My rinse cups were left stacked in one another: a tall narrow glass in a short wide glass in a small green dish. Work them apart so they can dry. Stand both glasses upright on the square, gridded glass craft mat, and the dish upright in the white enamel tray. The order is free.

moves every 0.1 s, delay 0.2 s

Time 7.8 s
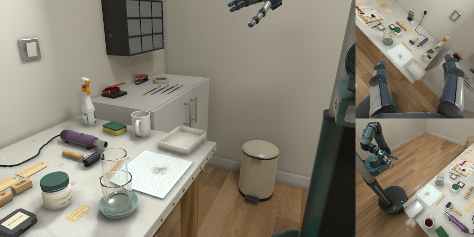C521 R548499456415553494471463588106t500437622i510562623m490562623e616464405

hold
R500502500
R500508500e500508500
R500515500e500517500
R500521500e500521500
R500526500e500521501
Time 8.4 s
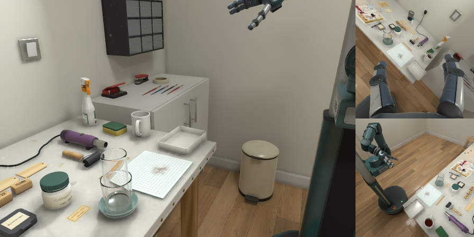C521 R548501456415553494471463588106t500437622i510562623m490562623e616465405

R500525500e500521501
R500522501e500521500
R500520501e500521500
R500520500e500521500
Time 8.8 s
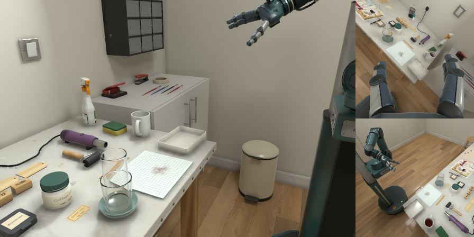C521 R548512456415553494471463588106t500437622i510562623m490562623e616475405

R500520500e500521500
R500520500e500521500
R500519500e500521500
R500514500e500520499
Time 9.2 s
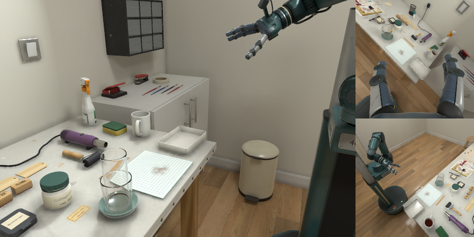C521 R548521456415553494471463588106t500437622i510562623m490562623e616484405

R500507500e500512499
hold
hold
hold
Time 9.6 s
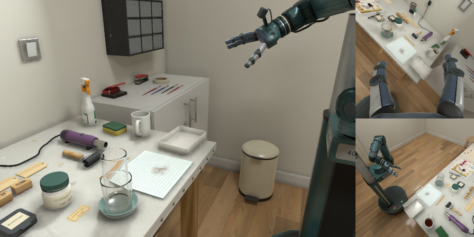C521 R548526456415553494471463588106t500437622i510562623m490562623e616492405

hold
R495502496t500506500i500494500m500494500
R487506490499500499500t500512500i500488500m500488500
R478510482498501498500i500489500m500489500
R470513476497501498500t500510499i500491499m500491499
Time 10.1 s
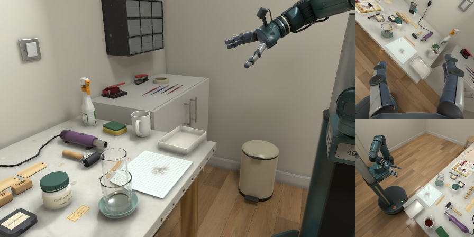C521 R547526455415553494471463588106t500438623i510561623m490561623e616492405

R465515472497501497500t500505502i500496501m500496501
R462517469496502496500t500497500i500499500m500499500
R460517468496502496500t500499500i500499500m500499500
R460516467496502496500t500500498
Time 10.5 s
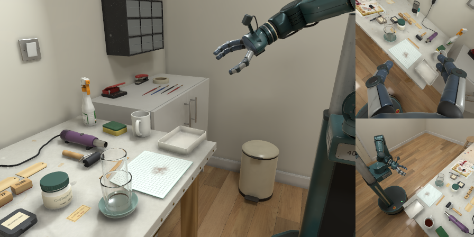C521 R535532445417556493470468590084t500451623i510549623m490549623e617492404

R460516467495502495500t500504500i500501500m500501500
R460516468494502495500t500516501i500489501m500489501
R459516468494502495500t500502500i500499500m500499500
R459516468494502496500t500509500i500493500m500493500
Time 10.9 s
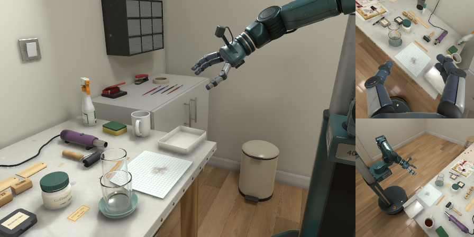C521 R517540430422561491471476593083t500450622i510548624m490548624e610493406

R460516468494503496500t500494499i500504499m500504499
R460517469495503495500
R460519470495502496500
R460520470495502496500
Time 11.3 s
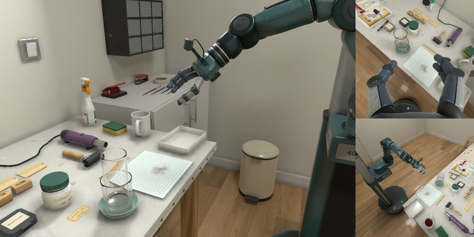C521 R500547416426567488473487595070t500458623i510543624m490543624e596497407

R461522472495502496500
R462525475495501497500
R468525481496501498500
R475524487498501499500
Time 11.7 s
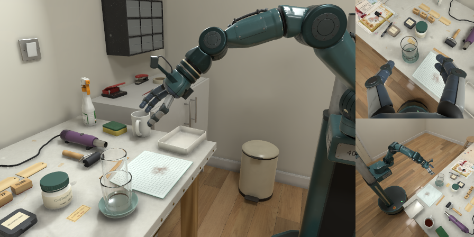C521 R482557402431571486475495597080t500452622i510547623m490547623e578507406

R484518493499501500500
R492511498
R497505500
hold
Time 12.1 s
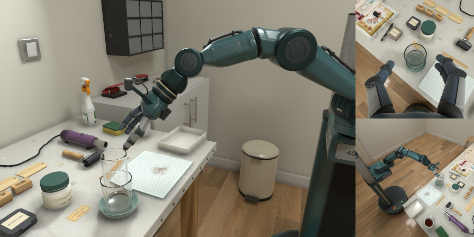C521 R471567395433573484476499597080t500452622i510547623m490547623e566517405

R501499501499500500500
hold
hold
hold
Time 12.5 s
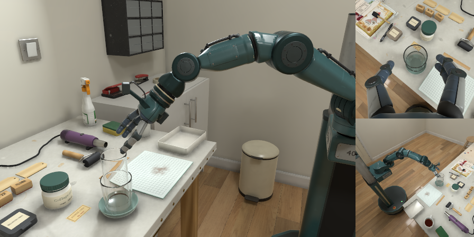C521 R470569395433573484476500597080t500452622i510547623m490547623e565519405

hold
R502498501
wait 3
R499505500t500503500i500499500m500499500
R496513499t500509500i500495500m500495500
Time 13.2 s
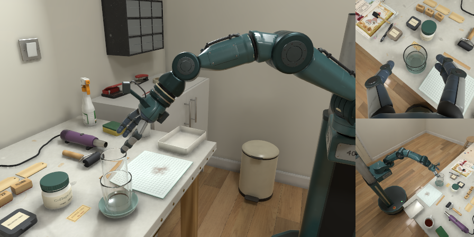C521 R470569395433573483476500597080t500452622i510547623m490547623e565518406

R492522499t500504500i500497500m500497500
R489528498t500505500i500496500m500496500
R490526498t500512499i500491500m500491500
R493521499t500503500i500495500m500495500
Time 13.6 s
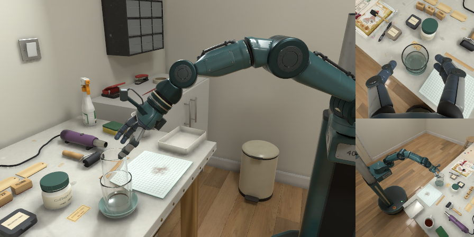C521 R467574395433573484476500597071t500458623i510544623m490544623e562522406

R495515499t500506500i500488500m500488500
R497511500t500492500i500488500m500488500
R499505500t500495500i500492500m500492500
Rt500507500i500498500m500497500
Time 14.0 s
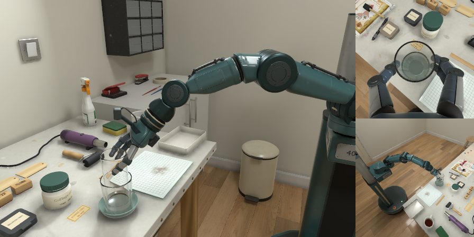C521 R463585394433573483476500597060t500463622i510537623m490537623e557530406

R501500499t500520498i500497499m500495499
Rt500525496i500493499m500491499
Rt500521496i500489498m500488498
Rt500522495i500482497m500481497
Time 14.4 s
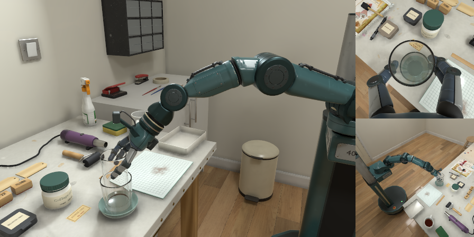C521 R463586394433573483476500597057t500462623i510533623m490534623e557531406

R501498502m500480497
R501492501
R501483501
R501471500
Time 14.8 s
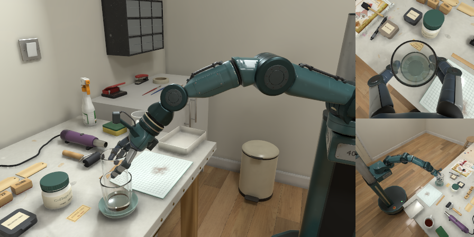C521 R463586394434573483476500597055t500465622i510533623m490534623e557531406

R501462501
R502458501
R502460500
R502469501
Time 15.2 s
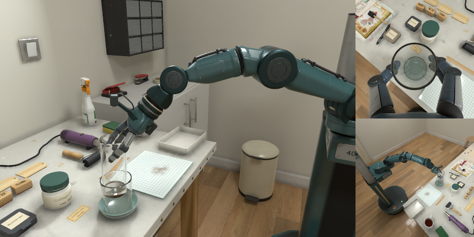C521 R462573394433573484476500597054t500465622i510532623m490535623e558527406

R502480501
R501489501
R501495500
hold
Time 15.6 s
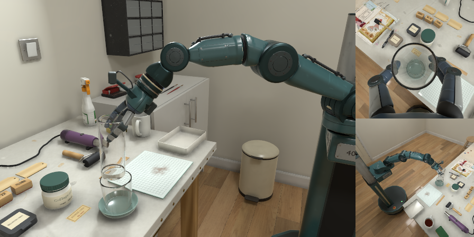C521 R463562394433573484476500597054t500465622i510532623m490535623e558524408

hold
R504497508
R505496518500501500500
R507495531500504500500
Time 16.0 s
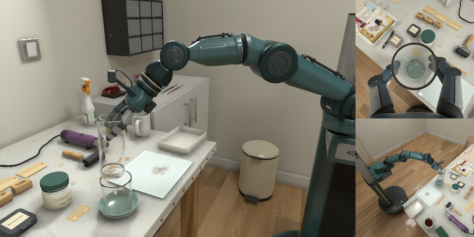C521 R463562394433573483476500597054t500465622i510532623m490534623e558524408

R509495541500506499500
R511498548500507498500
R512503553501508498500
R512508553501509498500
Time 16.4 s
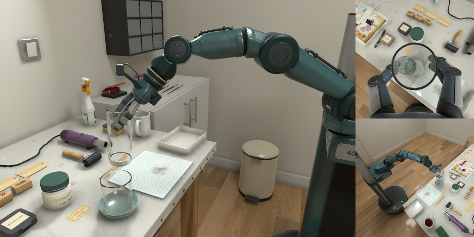C521 R465561409433573488483501598054t500465622i510532623m490535623e561520412

R511513551500510498500
R511520549500510498500
R510526546501510498500
R509532539501508499500
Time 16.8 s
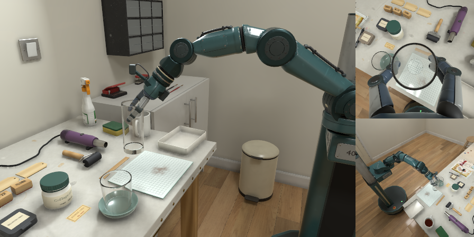C521 R469566432434575497497500600054t500465622i510532623m490535623e563517421

R508535531501507499500e496516510
R506532519500505499500
R503526507
R502518502500501500500
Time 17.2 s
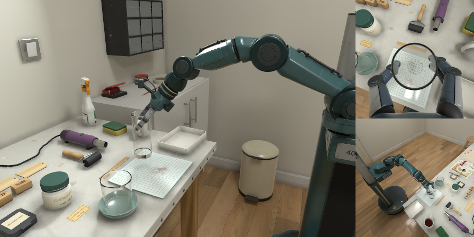C521 R472581448436577506508499600054t500465622i510532623m490535623e562522427

R502512501t500516497i500488498m500485498
R502506500t500506500i500496500m500495500
Rt500499500i500501500m500501500
R501501500t500498500i500502500m500502500
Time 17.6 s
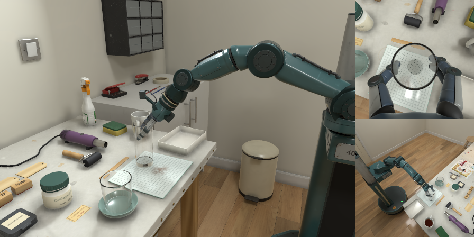C521 R472588449436577506510500600055t500464622i510532623m490535623e561526428

R501501500t500497500i500503500m500503500
Rt500497500i500504500m500504500
Rt500489500i500512500m500510500
Rt500491500
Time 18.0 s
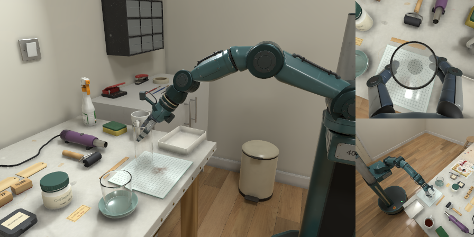C521 R473589449437577506510500600060t500461622i510535623m490537623e560526428

Rt500494500
hold
hold
hold
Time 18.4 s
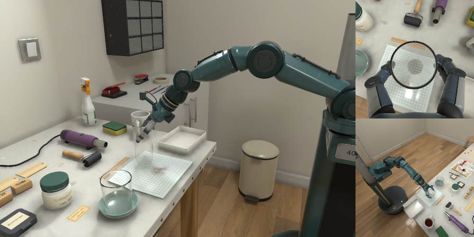C521 R473589449437577506510500600079t500453622i510546623m490546623e560526428

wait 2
R502497500t500495500i500505500m500505500
R504490500t500491500i500508500m500509500
R507481499t500492500
R511471499
R513465497
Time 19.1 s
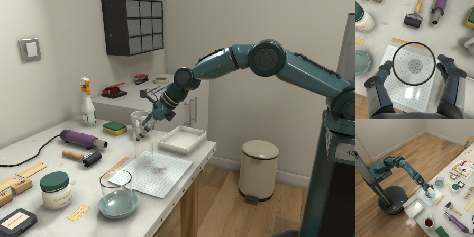C521 R474586449437577506509500600090t500447622i510552624m490552624e561525428

R512466492500498500500
R510471483500496500500
R506479470500495500500i500501500
R501488459500494500500
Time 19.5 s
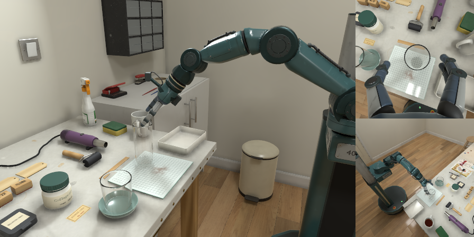C521 R478572446436577505507500600096t500444622i510554623m490555624e567517425

R496499452500492500500
R492509450500490500500
R490517451500490501500
R488522454499490501500
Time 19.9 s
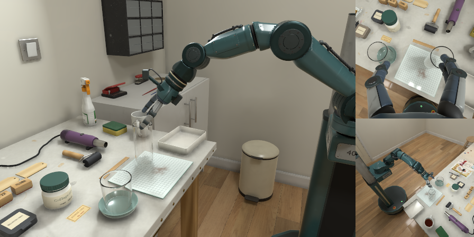C521 R478569427436577498497499600096t500444622i510555623m490555624e570513417

R487525456499490501500
R488525459500491501500
R490521464500494500500
R492516472499496500500
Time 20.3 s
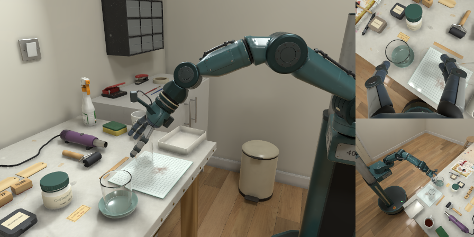C521 R472580407436576488482500598096t500444622i510555623m490555624e564519410

R495511482
R498506490500499501500
R500501496
R501499499
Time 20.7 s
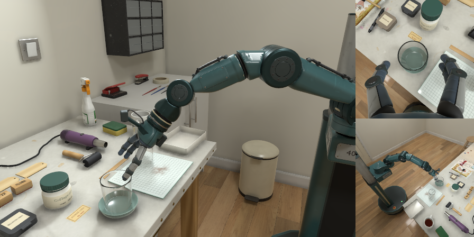C521 R469587396437576485477500597096t500444622i510555623m490555624e560526406

hold
hold
R499505500t500505500i500496500m500496500
R496511499
R492518498t500505500i500496500m500496500
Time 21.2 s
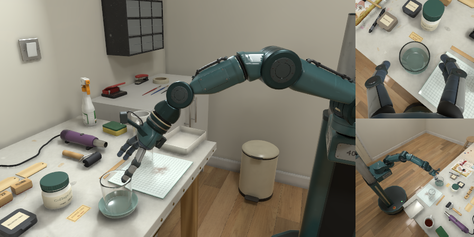C521 R468587395437576485476500597096t500444622i510555623m490555624e560527405

R490523499t500500501i500499500m500499500
R492522499t500506501i500495501m500495501
R494517499t500504500i500494500m500494500
R495512499t500510499i500489499m500490499
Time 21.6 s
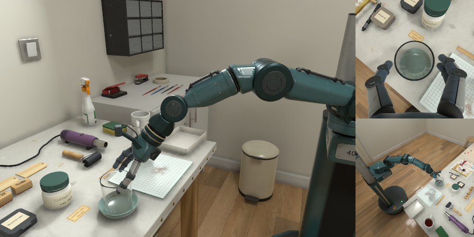C521 R464596394437576485476500597088t500449623i510551623m490551624e556534406

R497509499t500508499i500490499m500491499
R499505500t500507500i500489500m500489500
Rt500500501i500498501m500498501
Rt500508501i500493501m500493501
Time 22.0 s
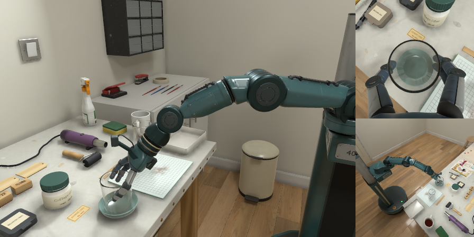C521 R462601394437576485476500597071t500456622i510542623m490542623e553541406

Rt500517500i500489500m500488500
Rt500518499
Rt500520498i500484498m500483498
R501499501
R501495501
R501489500
R501481500
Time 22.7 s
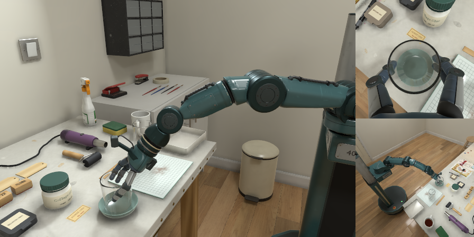C521 R462602394437576485476500597069t500457622i510540623m490541623e553541406

R502477500
R502480501
R502485501
hold
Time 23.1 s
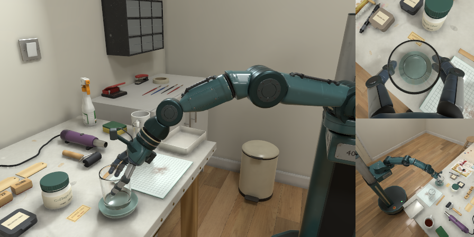C521 R462596394437576485476500597069t500457622i510540623m490541623e554538406

hold
R501498500
hold
hold
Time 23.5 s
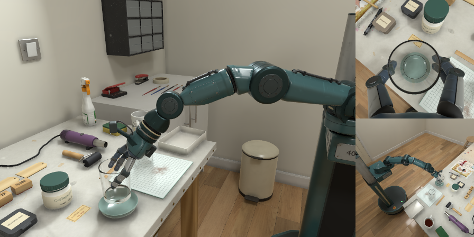C521 R462592394437576485476500597069t500457622i510540623m490541623e554536406

R506497506500501500500
R511494512500503500500
R516491519500506500500
R521490525500510500500
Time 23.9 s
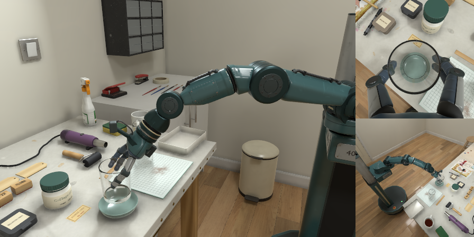C521 R463592395437576485477500597069t500457622i510540623m490541623e555535406

R525491530500513500500
R527494532500515499500
R526499533500516499500
R525504532500517499500
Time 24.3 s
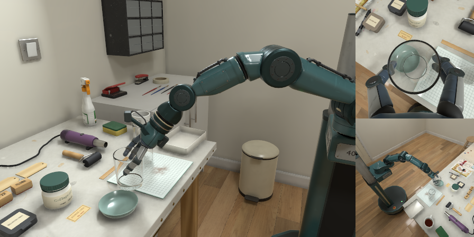C521 R471589405435576494491500600069t500457622i510540623m490541623e562525407

R523513529500515499500
R519519524500512499500
R513521515501509500500
R507519507501506500500
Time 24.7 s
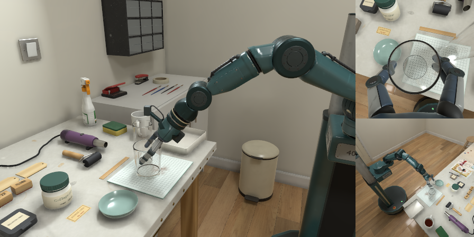C521 R481591419437577509514501599069t500457622i510540623m490541623e568522408

R503513503
R501509501t500515499i500488499m500487499
R501505501t500505500i500496500m500496500
Rt500499500i500501500m500501500
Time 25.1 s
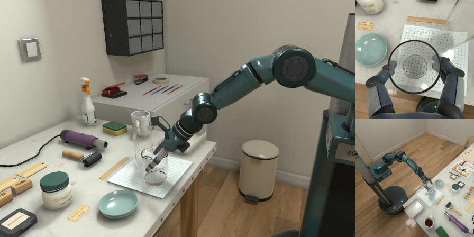C521 R484600423438577515523500597069t500457622i510540623m490541623e569527407

Rt500498500i500502500m500502500
Rt500497500i500503500m500503500
Rt500497500i500504500m500504500
R501500501t500489500i500512500m500511500
Rt500491500
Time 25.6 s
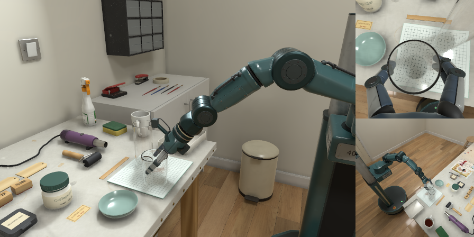C521 R484601423438577515523500597074t500454622i510542623m490543623e568528407

R501499500t500494500i500508500
Rt500499500
hold
Rt500501500i500499500m500499500
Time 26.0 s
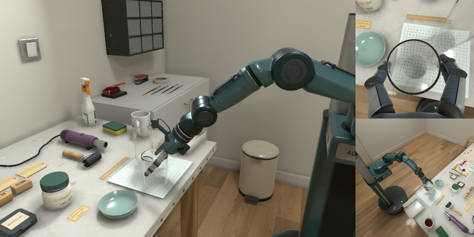C521 R484602423438577515523500597093t500445622i510553623m490553623e568528407

R503494500t500492500i500508500m500508500
R506486499i500509500m500509500
R509476498t500492500
R511468497
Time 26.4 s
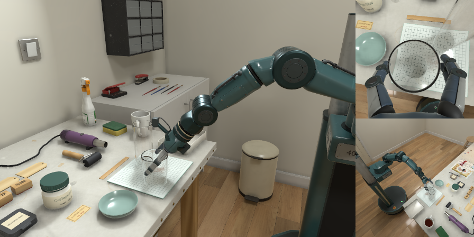C521 R485600423438577515523500597101t500442622i510558623m490557623e569528407

R507466492500498500500
R500467485500496499500
R489475476500495499500
R478484468499493499500
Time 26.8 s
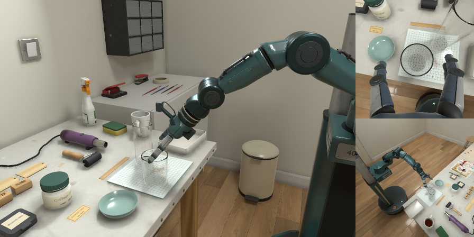C521 R488587420438577514521500598106t500436622i510563623m490563623e574519405

R470497463499491499500
R467510464500490499500
R470524468500490500500
R475535474499491500500
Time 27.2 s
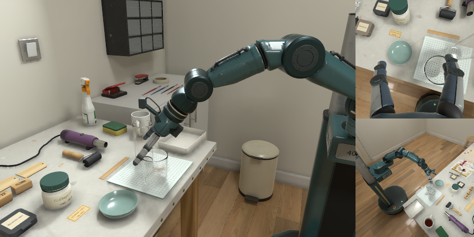C521 R477582405438578506510500599106t500436622i510563623m490563623e569520402

R483539483499492500500
R491538491500494501500
R497530495500496501500
R500519497
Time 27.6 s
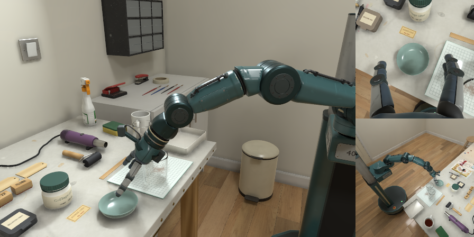C521 R467598395439579499498500600106t500436622i510563623m490563623e558535401

R500509500
hold
hold
hold
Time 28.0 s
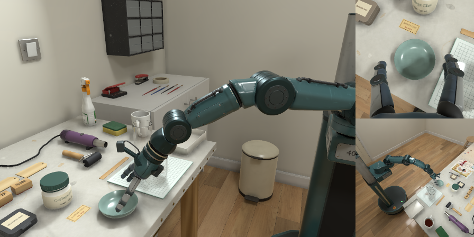C521 R467605394438579497495500600106t500436622i510563623m490563623e556541401

R498505501
R495511501
R494515501
R494516500
R495513500
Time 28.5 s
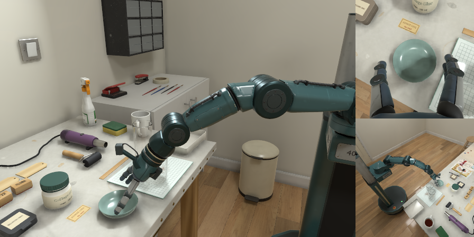C521 R465608394438579497495500600106t500436622i510563623m490563623e554544402

R497508500t500504500i500496500m500496500
R499504500t500512500i500488500m500488500
R500501500m500488500
R501500501t500506500i500490500m500489500
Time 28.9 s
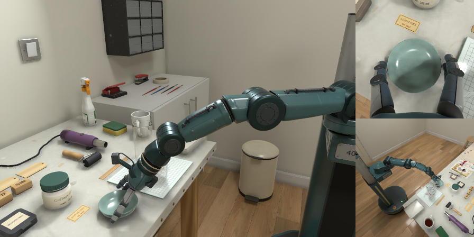C521 R463614394439579497495500600106t500437623i510562623m490562623e552552403

Rt500500501i500499501m500501500
Rt500507503i500496502m500498502
Rt500515504i500492503m500495502
Rt500516503i500489502m500491502
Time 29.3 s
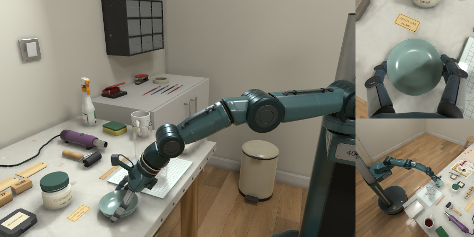C521 R462615394438579497495500600096t500442622i510554623m490552623e552553403

R501494500t500516502i500487502m500489502
R501489501i500486502
R502482500t500514502
R502478500
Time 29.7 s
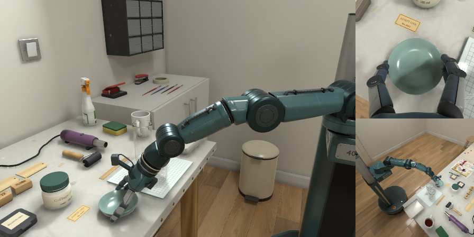C521 R462614394438579497495500600095t500445623i510555624m490553624e552552403

R502480501
R501486501
R501493500
hold
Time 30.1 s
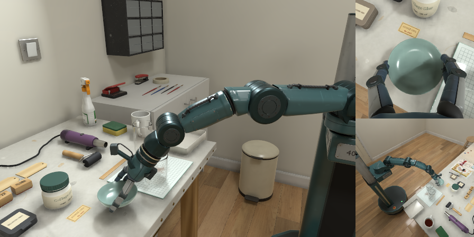C521 R462606394438579497495500600095t500445623i510555624m490553624e553547403

hold
hold
R502491503
R502482507500501500500
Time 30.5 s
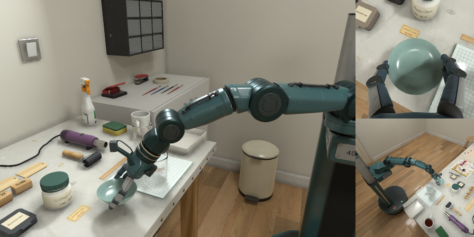C521 R462605394438579497495500600095t500445623i510555624m490553624e553546403

R505473512500502500500
R507465517500503500500
R511460523500504500500
R514459529500505500500
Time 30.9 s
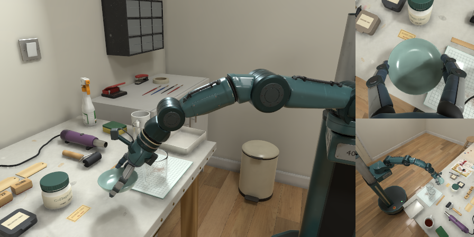C521 R463596398438579498497500600095t500445623i510555624m490553624e554540403

R518462533500506500500
R521466536500506500500
R523471538500506500500
R525476541500507500500
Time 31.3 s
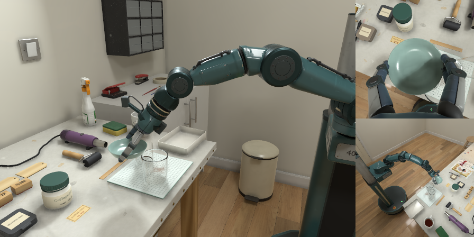C521 R469579411438578503505500600095t500445623i510555624m490553624e560526407

R526481543500508500500
R526485544500508499500
R526489546500507499500
R525494547500507500500e515493514
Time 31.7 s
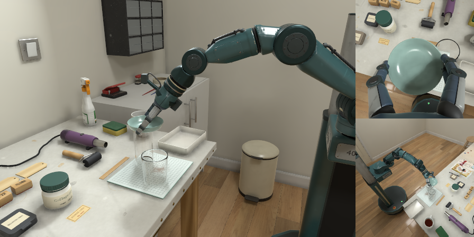C521 R480570429438578510516500599095t500445623i510555624m490553624e570515412

R525499547500508500500e513496514
R524504546501508500500
R522509546501508500500
R521514546500508500500
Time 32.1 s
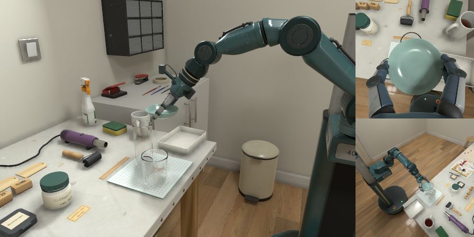C521 R490568450440578516527500596095t500445623i510555624m490553624e576511419

R520520545500507500500
R518524543500507500500
R516529540500507500500
R514533536500506500500
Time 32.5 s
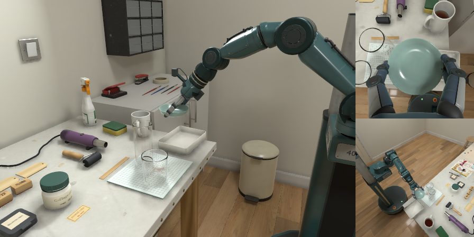C521 R499576470442578523537500593095t500445623i510555624m490553624e578511427

R512537533501505500500
R511541528501505500500
R508543520500505500500
R505543513500504500500
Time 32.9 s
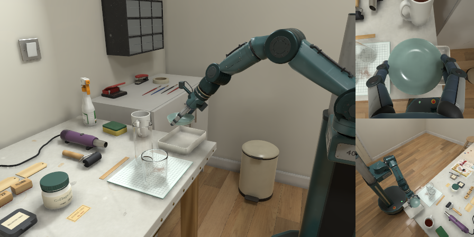C521 R504592486445578528545500589095t500445623i510555624m490553624e576519437

R503536506
R502526501
R501517498
R501511499t500510502i500489502m500492501
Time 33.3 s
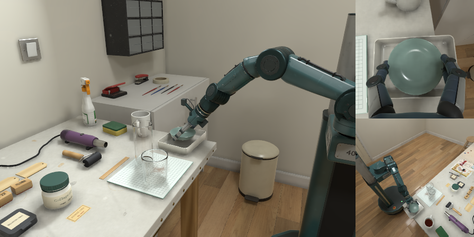C521 R506609491446579530549500587095t500445623i510555624m490553624e573531442

R500505499t500503501i500496501m500497501
R500501500t500499500i500501500m500501500
Rt500498500i500502500m500503500
R501500500t500498500i500504500m500504500
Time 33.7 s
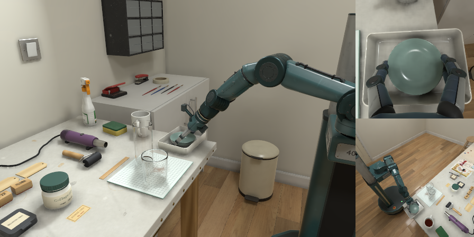C521 R506614491446578531549500587096t500444623i510555624m490553624e572536442

Rt500497500i500504500m500504500
Rt500495500i500505500m500506500
hold
hold
R501499499m500501500
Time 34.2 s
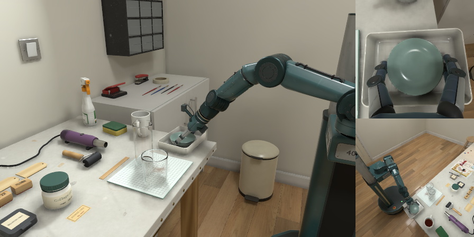C521 R506614491446578531549500587106t500439623i510561623m490559624e572536442

R500500498
hold
hold
R501499500
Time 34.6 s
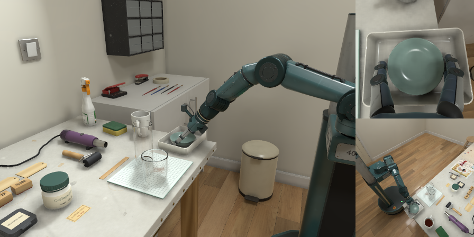C521 R506614490446578531549500587106t500436622i510563623m490562623e572536442

hold
R501495499
R502488499
R503478499
R504468498
R509461495
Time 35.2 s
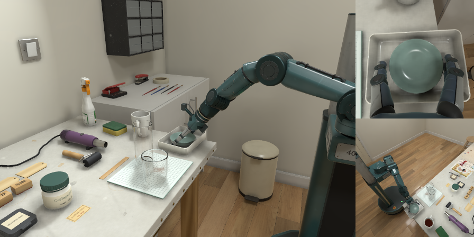C521 R506612490446578531549500587106t500436622i510563623m490562623e573534442

R516457491
R521458488
R523465487
R520474488
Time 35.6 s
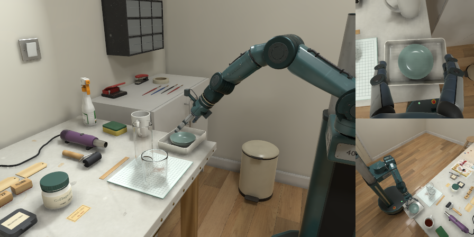C521 R510595488446578531549500587106t500436623i510563623m490562623e577521438

R515483492
R509491495
R504496498
hold
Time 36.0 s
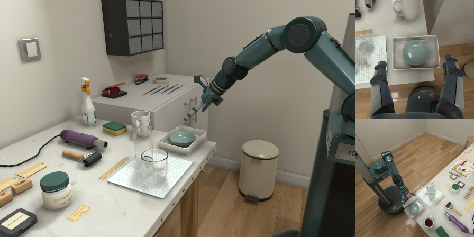C521 R518583484446578531549500587106t500436623i510563623m490562623e586511432

hold
hold
hold
hold
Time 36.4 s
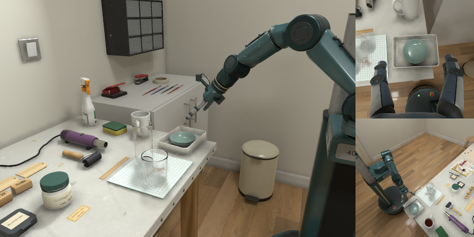C521 R519582483446578531549500587106t500436623i510563623m490562623e586510432

hold
hold
hold
hold
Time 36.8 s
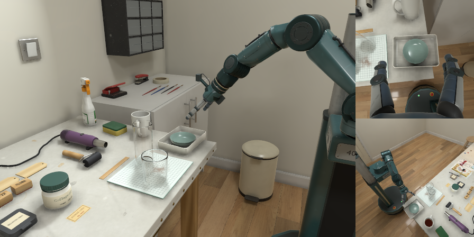C521 R519582483446578531549500587106t500436623i510563623m490562623e586510432

hold
hold
hold
hold
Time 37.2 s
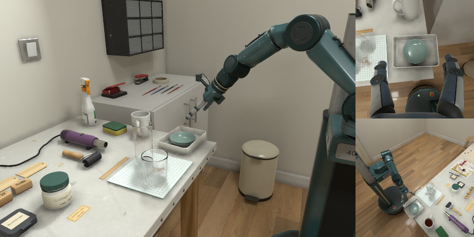C521 R519582483446578531549500587106t500436623i510563623m490562623e586510432

done
